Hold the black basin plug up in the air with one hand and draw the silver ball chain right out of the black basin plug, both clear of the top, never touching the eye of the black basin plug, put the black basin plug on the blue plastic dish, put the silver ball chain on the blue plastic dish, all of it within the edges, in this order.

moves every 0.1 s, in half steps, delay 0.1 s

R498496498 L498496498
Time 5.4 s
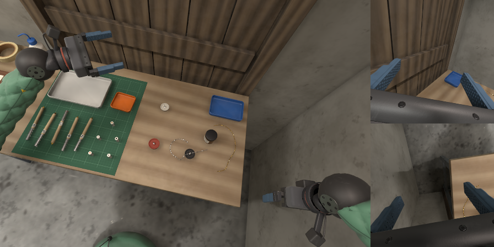C566 R588650254499600500401499513110e613523152 L460618362591507540540510409110e329680268

R498496498 B501505500
B505517500
B510532500
B513543500
B515549500
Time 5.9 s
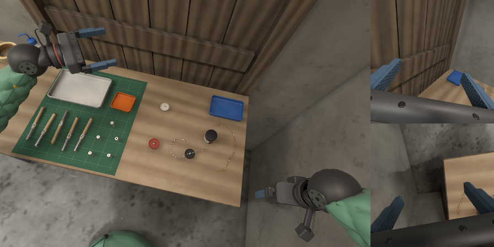C566 R580650258499600500401499513110e606523156 L452618366591508540540511409110e322680271

B515548500
B512540500
B507526500
L514492488
hold
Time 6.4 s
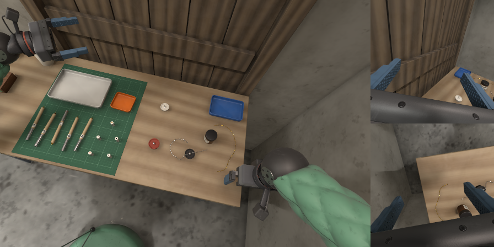C566 R559650267500600500401500513110e586523164 L431619375591507540539510409110e302680280

hold
hold
hold
hold
hold
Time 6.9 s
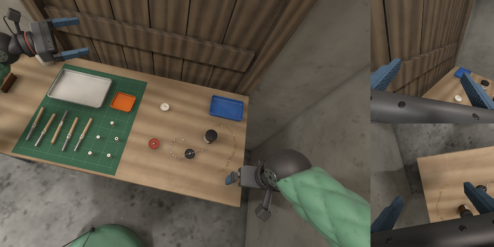C566 R560650267499600500401499513110e586523165 L432619374591507540540510409110e301680280

hold
hold
hold
hold
L499498496
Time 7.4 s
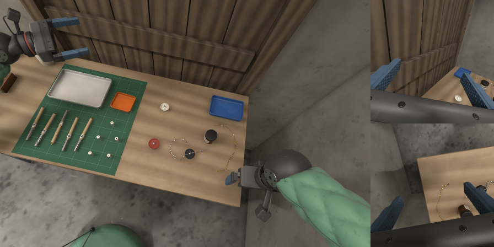C566 R561650266499600500401499513110e586523164 L433618374591507540539510409110e302680280

L512500488500502500500
L535504475498506502500e512490516
L557508460497510507500e512478525
L577514443495514509500e514472530
L593524426495516511500e521470533
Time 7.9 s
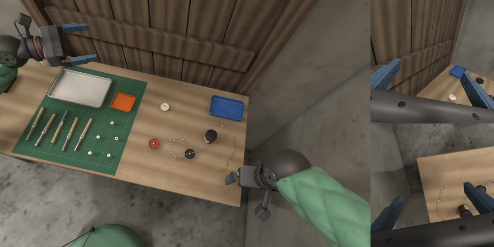C566 R561650267499600500401499513110e586523164 L442620368593511535534510407110e303678283

L601534413494518513500e522466539
L601540403494518515500e522462541
L602552391492520517500e524456543
L593562384493520519500e524452543
L584570379491520521500e524450543
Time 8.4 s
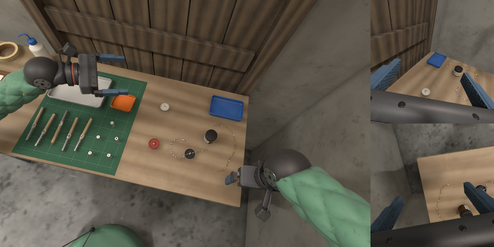C566 R561650267499600500401499513110e586523164 L469632344595525519518508402110e307669292

L568576385493520521500e524450541
L553578389493518521500e522448539
L538580396493516523500e519450536
L523574408493512521500e519454532
L511564424494510517500e516460526
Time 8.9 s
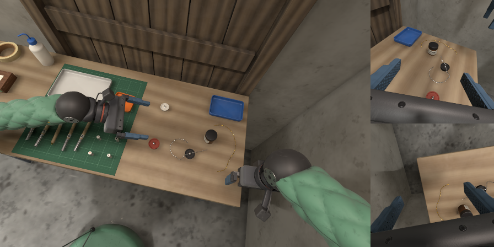C566 R561650267499600500401499513110e586523165 L484653315590543503502503400110e312657301

L505556439496508515500e513466522
L500540456498506512500e512472516
L498526470497504508500e510482511
L496510484
L497500494500502502500
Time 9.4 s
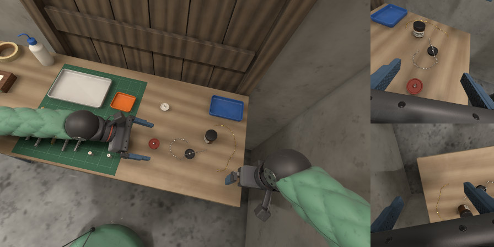C566 R561650267499600500401499513110e586523165 L486665303585553497496500400110e313649306

hold
hold
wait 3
L495496497
L495494495
hold
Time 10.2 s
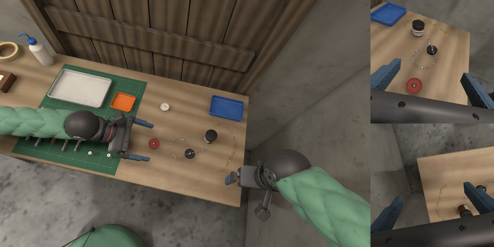C566 R561650267499600500401499513110e586523165 L486665303585553496496500400110e313649306

hold
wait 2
R498498498
R496500501500504502500
R492502503500506502500e518526510
R491504505503508504500e520534509 L498498498
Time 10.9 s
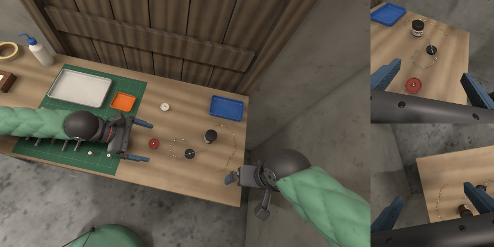C566 R560651267498600500401498515110e586524165 L485665303585553496496500400110e313649306

R487508508503510506500e521538509
R485508510503514506500e524544511
R483510510503516508500e528552510
R482512513501518510500e531558508
R480514515501520510500e532566510
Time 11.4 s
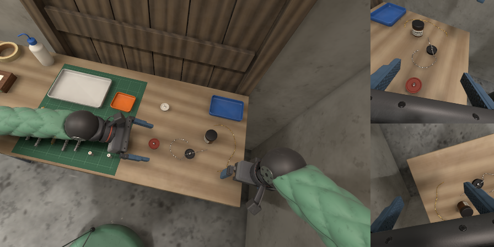C566 R557654270493600502404492526110e590532164 L485665303585553496496500400110e313649306

R476516518502524512500e532572510
R475518520502526514500e533578507
R473518522502528514500e534586509
R473518522502530514500e533590503
R471518522500532516500e531596504
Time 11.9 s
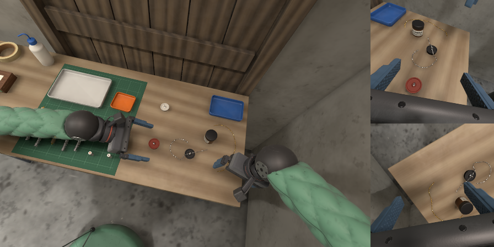C566 R551659276482598506414481548110e597547164 L485665303585553496496500400110e313649306

R471516522501532518500e529604502
R471516522499532518500e526604500
R471516522499534520500e521610505
R469518525497536521500e519618505
R471514522495536521500e514620502
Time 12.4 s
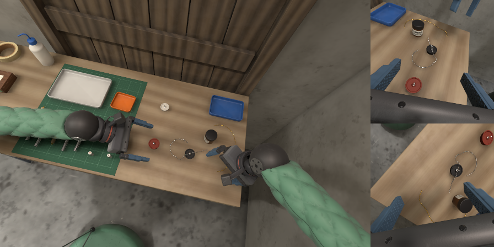C566 R544665283468594512437469571110e603569164 L485665303585553496496500400110e313649306

R471516520493536523500
R471514520493536523500 L498496498
R473512520493536523500
R472512518491534523500e497636496
R474510518491534523500e493644491
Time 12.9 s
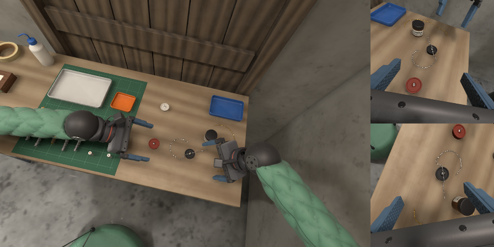C566 R537669290455587519471466589110e605592164 L485665303585553496496500400110e313649306

R476512516489532524500e487642494
R478512513489532524500e481630497
R478508515489530524500e479618497
R480510513487530522500e478608499
R482508513487528522500e476598503
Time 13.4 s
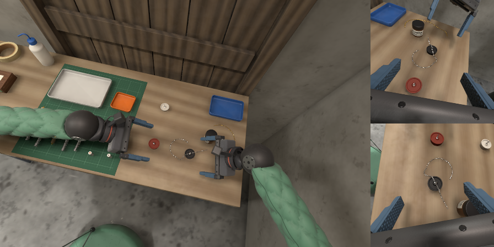C566 R531673294444579524502472596110e603620161 L485665303585553496496500400110e313649306

R484504512489524520500e476586503
R485506510489522520500e474582504
R487506508488522518500e474574504
R487506508490520516500e474570504
R489504508492516513500e477558507
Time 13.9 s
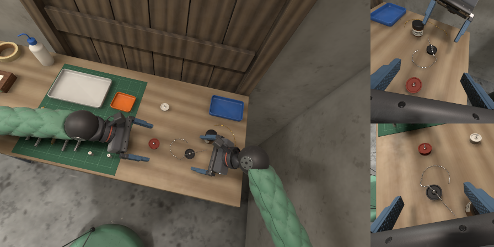C566 R527676298435570530530488595110e597640160 L485665303585553496496500400110e313649306

R489504506492514513500e479552507
R490502503492512511500e481546507
R492500501493510509500e485536506
R494500501495508507500e487528506
R496500501497506505500
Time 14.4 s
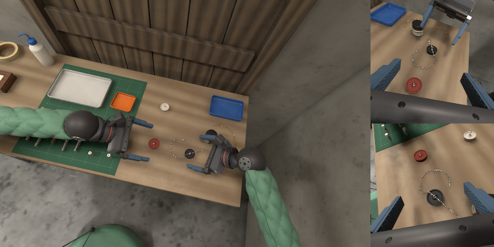C566 R525677300431565532541498591110e592651160 L485665303585553496496500400110e313649306

hold
R498496498500500502500
hold
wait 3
R497496496
R495494497
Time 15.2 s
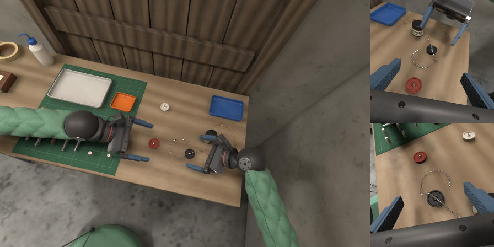C566 R525677300430564533543500590110e591653159 L485665303585553496496500400110e313649306

hold
hold
hold
R494508499500500500460 L498496498500500500460
R490520499500500498460 L498496498500500500460
R484530502500498498460 L498498498500500500460
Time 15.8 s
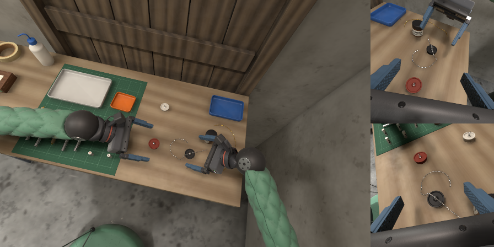C566 R524677300431564533543500590110e591653160 L485665303585553496496500400110e313648306

R484532504500498500460 L498498498500500500460
R486532504 L498498498500500500460
R488528502 L497496496500500500477
R490524499
R494520499502500498500
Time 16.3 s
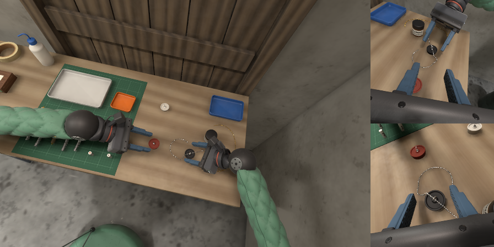C566 R521687301430564532542501591062e589658161 L485665303584553496496500400045e313648306

R496516499
R496512499
R498504498
hold
R500496498500500500468
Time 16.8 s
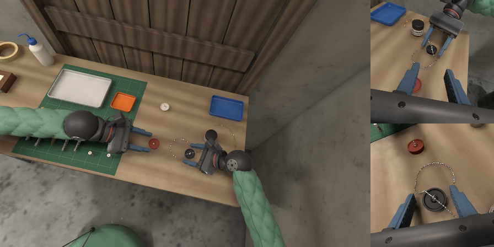C566 R520691302431565532542500591062e588660161 L485665303584553496496500400045e313648306

hold
hold
hold
hold
hold
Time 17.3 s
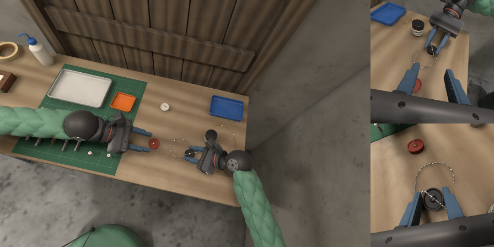C566 R520691302431565532542500591035e588660161 L485665303584553496496500400045e313648306

hold
hold
R498478498500504500500 L512504498
R498458498500508500500 L528512498
R498438500500512500500 L542520494
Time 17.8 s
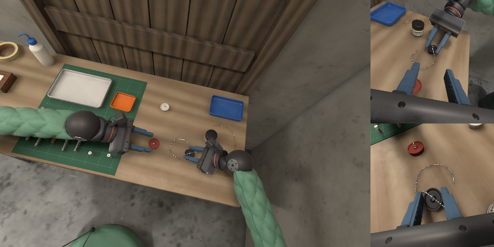C566 R520690302431565533543500590033e588660161 L486665303584553496496500400045e314649306

R500426500500516500500 L548524493
R500420500502522500500e513474494 L546522495502498498500e551520503
R498420498502526500500 L544520496
R498424498500526502500 L538518495
R498432500500524502500 L534516497
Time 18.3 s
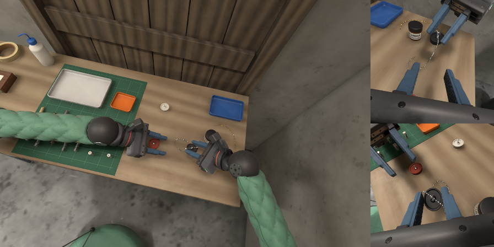C566 R520669302438564546559500581033e592651158 L500672302585553497496500400045e326654306

R498450500500518500500 L526512498
R498460498500512500500 L520510497
R500476498500506500500 L510504497
hold
hold
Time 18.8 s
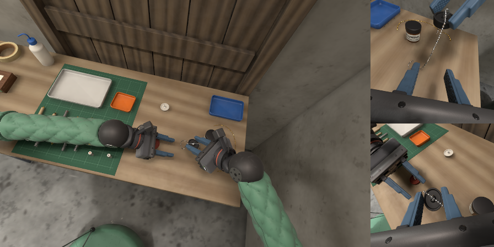C566 R521660302444564552569500573033e595645157 L505675302585553497496500400045e333657306

hold
L498496498
hold
hold
hold
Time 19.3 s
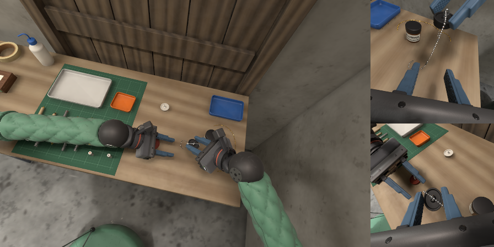C566 R521660302444564552568500573033e595645157 L505675302585553497496500400045e333657306

hold
hold
hold
hold
L520498499
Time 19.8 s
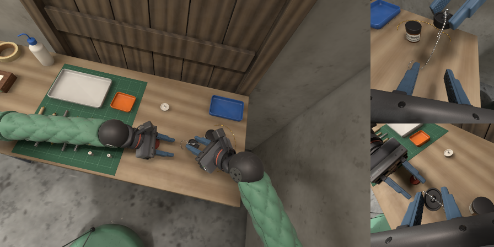C566 R521660302444564552568500573033e595645157 L505675302585553497496500400045e333657306

L540500500
L552502499e560498508
L550502499
L538498501
L528498500
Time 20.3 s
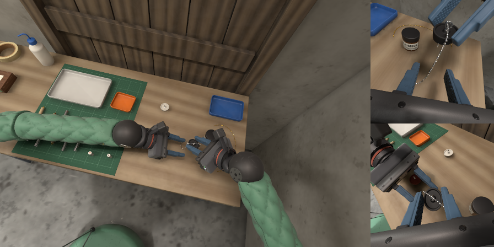C566 R521660302444564552568500573033e595645157 L517676302585553497496500400045e343658307

L514496498
hold
hold
L498498498500500500460
L498498498500500500460
L498498498500500500460
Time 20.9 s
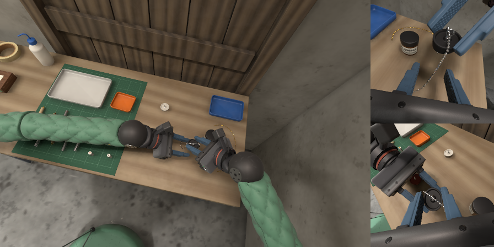C566 R520660302444564552568500573033e595645157 L520676302585553497496500400035e347658307

L498496498500500500476
hold
hold
hold
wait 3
R497484496 L488474498
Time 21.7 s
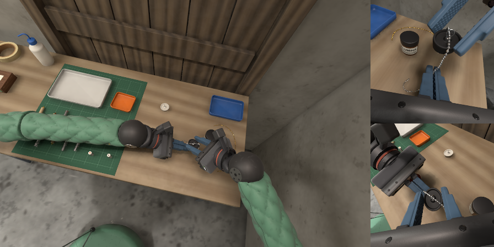C566 R521660302444564552568500573033e595645157 L520676302585553497496500400001e347658307

R497470496 L477450497
R498458498 L467426495
R498456498 L465414493e481454521
R498458498 L465406495e483448523
R497466496 L469406496e487448522
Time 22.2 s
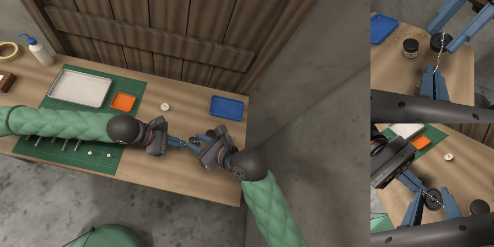C566 R520653302444564552568500573033e596642158 L514663302585553497496500400001e342652310

R500476498 L477410495e493454519
R500484498 L481412497e499452518
L482414499e499452518
L478412499e496452517
L471418498e490456514
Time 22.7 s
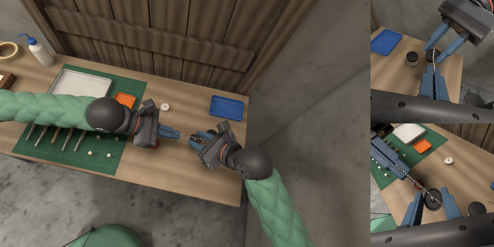C566 R521648302444564552568500573033e597640159 L508640301585553497496500400001e339638315

L463426497
L454434501
L448438501
L450442501
L454446501
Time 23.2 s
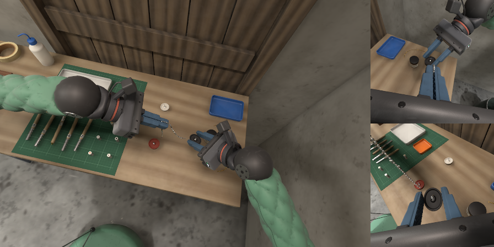C566 R520648302444564552568500573033e597640159 L498622302585553497496500400001e331628317

L462456499
L471468498
L484480498
hold
hold
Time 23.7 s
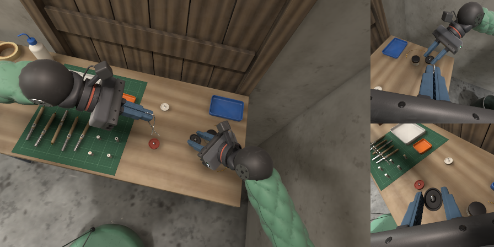C566 R520648302444564552568500573033e597640159 L490612302585553497496500400001e324623317

hold
hold
hold
hold
hold
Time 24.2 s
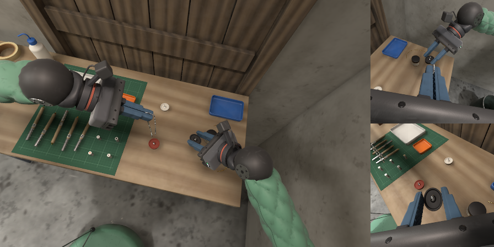C566 R520648302444564552568500573033e597640159 L490612302585553497496500400001e324623317

hold
hold
hold
hold
hold
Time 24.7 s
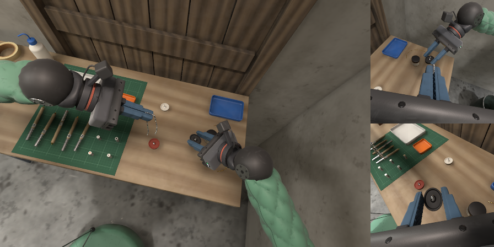C566 R521648302444564552568500573033e597640159 L490612302585553497496500400001e324623317

hold
hold
hold
hold
hold
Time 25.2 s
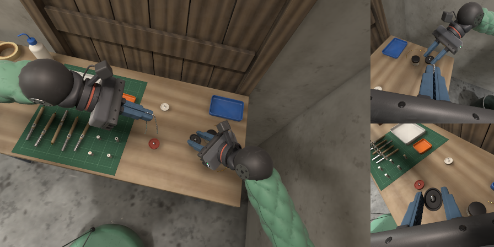C566 R520648302444564552568500573033e597640159 L490612302585553497496500400001e324623317

hold
hold
hold
hold
hold
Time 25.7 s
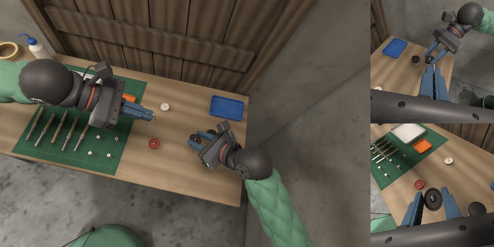C566 R521648302444564552568500573033e597640159 L490612302585553497496500400001e324623317

hold
hold
hold
hold
hold
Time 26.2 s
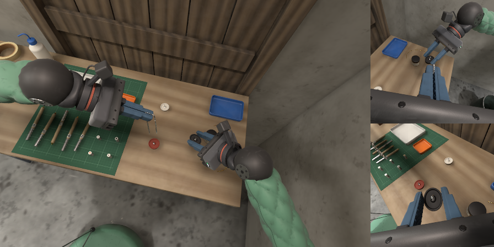C566 R521648302444564552568500573033e597640159 L490612302585553497496500400001e324623317

hold
hold
hold
hold
hold
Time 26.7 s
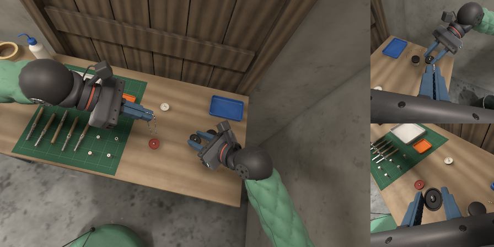C566 R521648302444564552568500573033e597640159 L490612302585553497496500400001e324623317

hold
hold
hold
hold
hold
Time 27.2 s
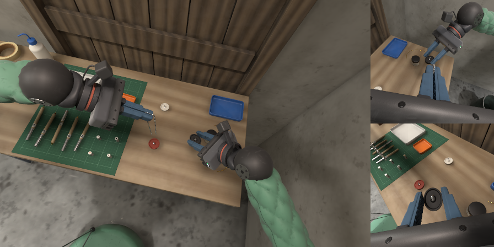C566 R521648302444564552568500573033e597640159 L490612302585553497496500400001e324623317

hold
hold
hold
hold
hold
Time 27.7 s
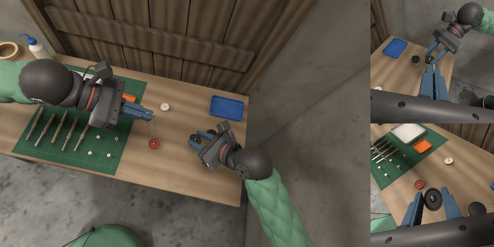C566 R521648302444564552568500573033e597640159 L490612302585553497496500400001e324623317

hold
hold
hold
R500496500500502500500 L500498498
R514502512500504500500 L511504507
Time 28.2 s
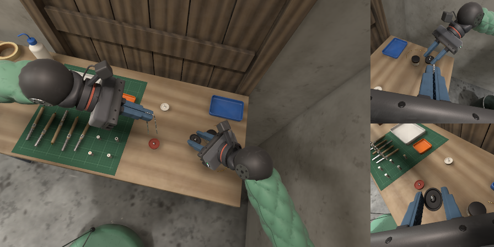C566 R521648302444564552568500573033e597640159 L490612302585553497496500400001e324623317

R530510528500508500500 L527512518e527504504
R547520544500510498500 L543520530
R559524556500514498500 L550524537
R566526563500516500500 L556528540
R568528565500516500500 L559528542
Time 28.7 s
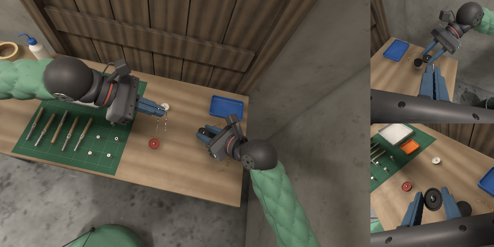C566 R530652312448565556574500568033e597640163 L498616308585553496496500400001e331624318

R570528567500516498500 L561528542
R570526567500518498500 L561530542
R570528569500518498500 L561530542500500502500
R568528567500518498500 L559530542
R568530567500520498500 L561528542
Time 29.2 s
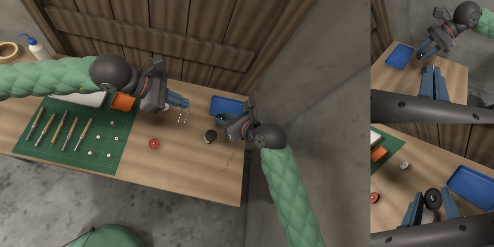C566 R549661330457566562583501556033e595646173 L515625320584554496496500400001e346627319

R566532563500522498500 L561528542
R555536559500520498500 L558526540
R546536552500516498500 L554526539
R531538544500512498500 L549524535502500500500
R519538534502510498500 L545520532
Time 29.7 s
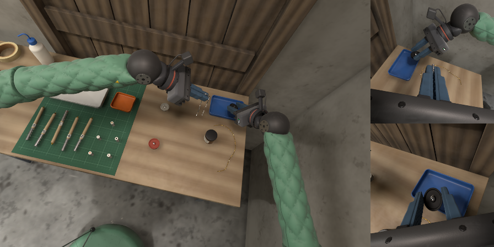C566 R565671347468567568591501542033e590655185 L532634332584554496495499400001e362630318

R507534521502508498500 L538516525
R502526512500508498500 L533514522
R499512504 L525512519
R498500500 L520508513
L509502507
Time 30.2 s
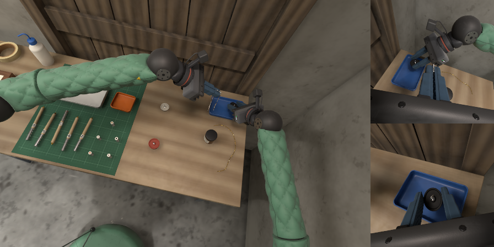C566 R568680353474567569593500536033e587660189 L542639340584554496495500400001e373631316

hold
hold
hold
hold
hold
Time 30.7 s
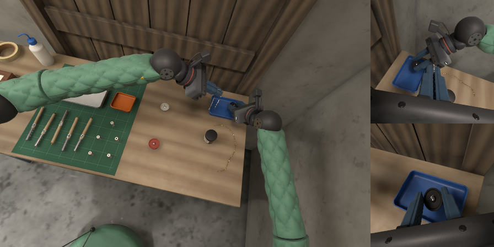C566 R568680353474567569593499536033e587660189 L544640341584554496495500400001e375631315

hold
hold
hold
hold
L498496498
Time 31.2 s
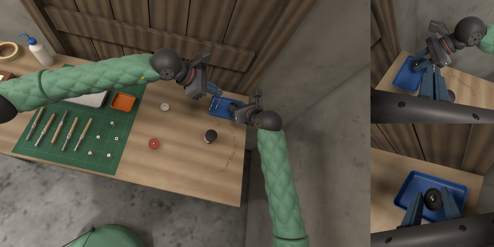C566 R568680353474567569593499536033e587660189 L544640341584554496495500400001e375631315

hold
hold
hold
hold
hold
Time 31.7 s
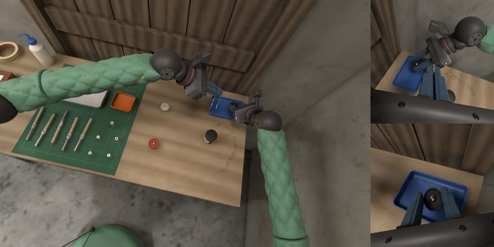C566 R568680353474567569593499536033e587660189 L544640341584554496495500400001e375631315

hold
R498512502
R497528507500498502500
R497536508
R499532506
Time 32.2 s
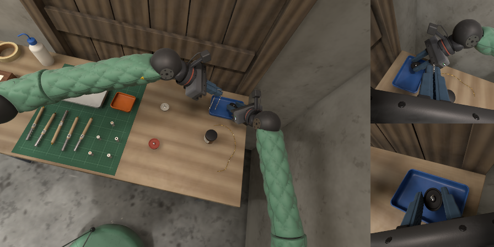C566 R568683354473567569593500536033e586662190 L544640341584554496495500400001e375631315

R496524503
R496516501
R498508498
R498500498500500500517
hold
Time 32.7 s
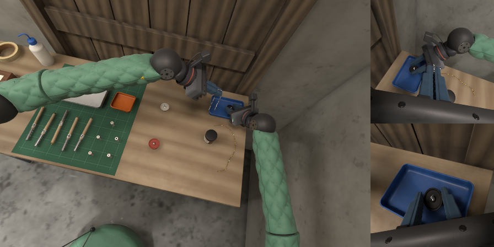C566 R568690356473567569593500536033e584665191 L544640341584554496495500400001e375631315

hold
hold
hold
hold
hold
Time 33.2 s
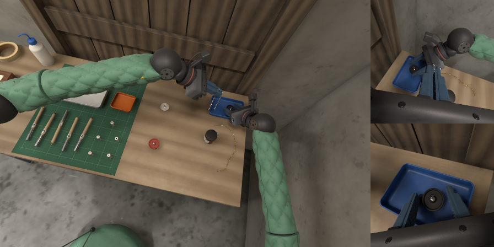C566 R568690356472567569593501537050e584665191 L544640341584554496495500400001e375631315

R499476492
R502454488 L498496498
R507434479 L505498507
R509426466502500500500 L514500516
R519424449506500501500e527462460 L526502527
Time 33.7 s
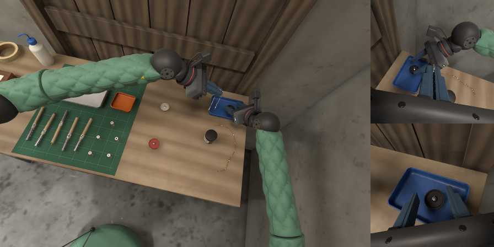C566 R569682354473567569593501536050e586662189 L544640342584554496495500400001e376631315

R523436438511500505500 L531504534
R523444436513500504500 L533506536
R520454439511500505500 L531506536
R517462447508498503500 L527502533500500500500
R516468453508498503500 L522502529
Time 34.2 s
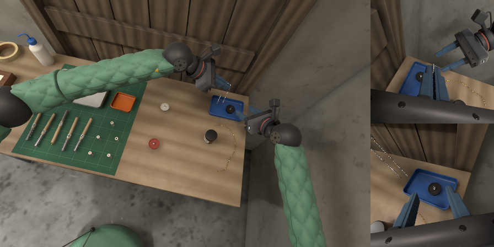C566 R574667339471560574593500536050e593651172 L553642350584554496495500400001e387630313

R511474462 L517500520
R508480471504500501500 L512500514
R504484483
hold
L496496501
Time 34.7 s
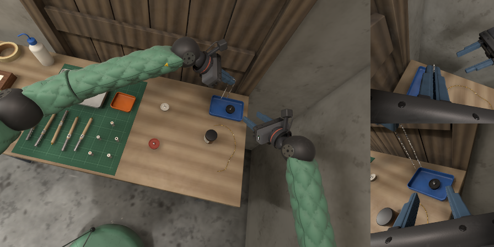C566 R578662331470556577593500537050e594647162 L558644356584554495495500400001e394629311

R498496498
hold
hold
hold
hold
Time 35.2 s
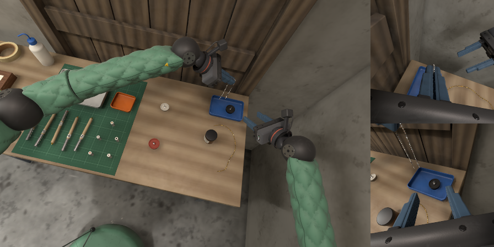C566 R578661331470556577593500537050e594647162 L558644356584554496495500400001e394629311

hold
hold
L497496496
hold
hold
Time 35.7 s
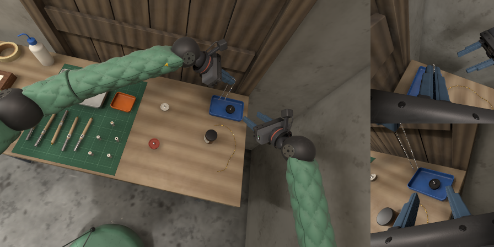C566 R578661331470556577593500537050e594647162 L558644356584554496495500400001e394629311

hold
hold
hold
L498518498501500508500
L498542498500500514500
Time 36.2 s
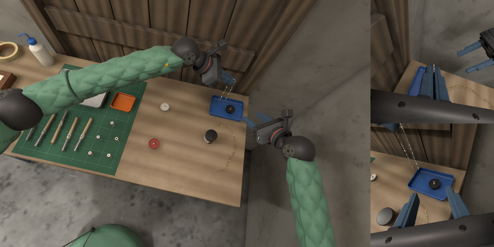C566 R578661331470556577593500537050e594647162 L558644356584554496495500400001e394629311

L498558498500498516500
L498564498500498516500
L497564496503500518500
L496564499503500520500
L496564499501500520500
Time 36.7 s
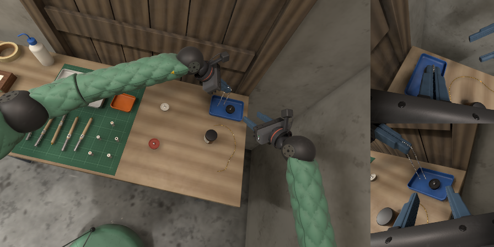C566 R578662331470556577593500537050e594648162 L558659356575566496495500400001e399629309

L495564497501500520500
L495564497501500520500
L496562499503500518500
L495558497502500516500
L494552499502498516500
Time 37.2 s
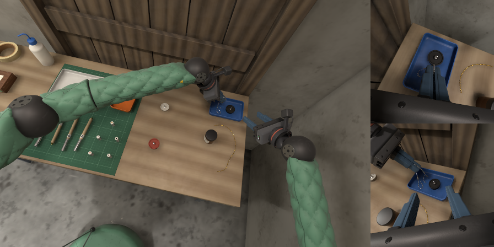C566 R578661331470556577593500537050e594647163 L558678356563578497495500400001e407629306

L496542499502498514500
L497528496501500510525
L495514497
L495500497500500502500
L496496499
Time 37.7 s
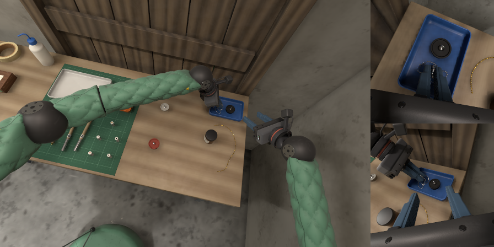C566 R578661331470556577593500537050e594647163 L558688356554584498496500400008e412630302

hold
hold
hold
L488480498
L478462499
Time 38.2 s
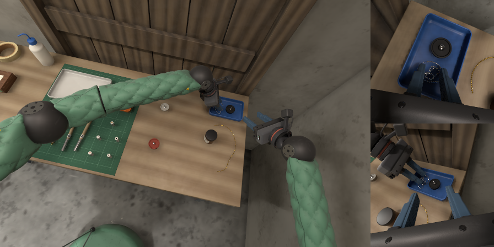C566 R578661331470556577593500537050e594647163 L557688356554584498496500400026e413629302

L468446501
L464438499500500498500
L462432499498500488500
L464430499499500478500
L464434499498500474500
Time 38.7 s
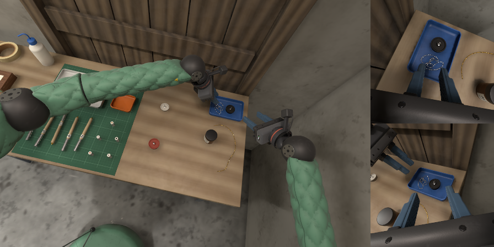C566 R578661331470556577593500537050e594647163 L550676356557582498496500400026e400626309

L466434501498500474500
L472442500499500476500
L475452497499500480500
L479462497498502484500
L484468498498502488500
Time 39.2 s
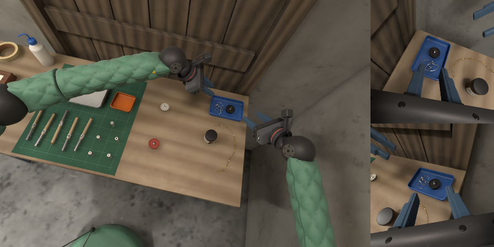C566 R578661331470556577593500537050e594648162 L542660357574567498496500400026e382629314

L490480499
hold
hold
hold
hold
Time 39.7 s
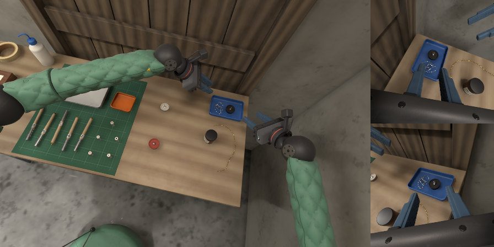C566 R578661331470556577593500537050e594648162 L540657357576565497496500400026e379631315

hold
hold
hold
hold
hold
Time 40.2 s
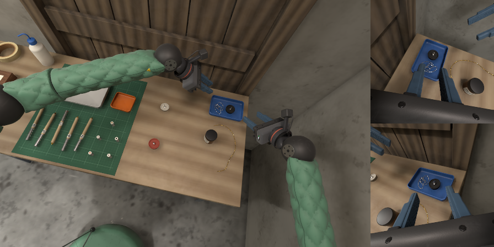C566 R578661331470556577593500537050e594648162 L540657357576565497496500400026e379631315

done
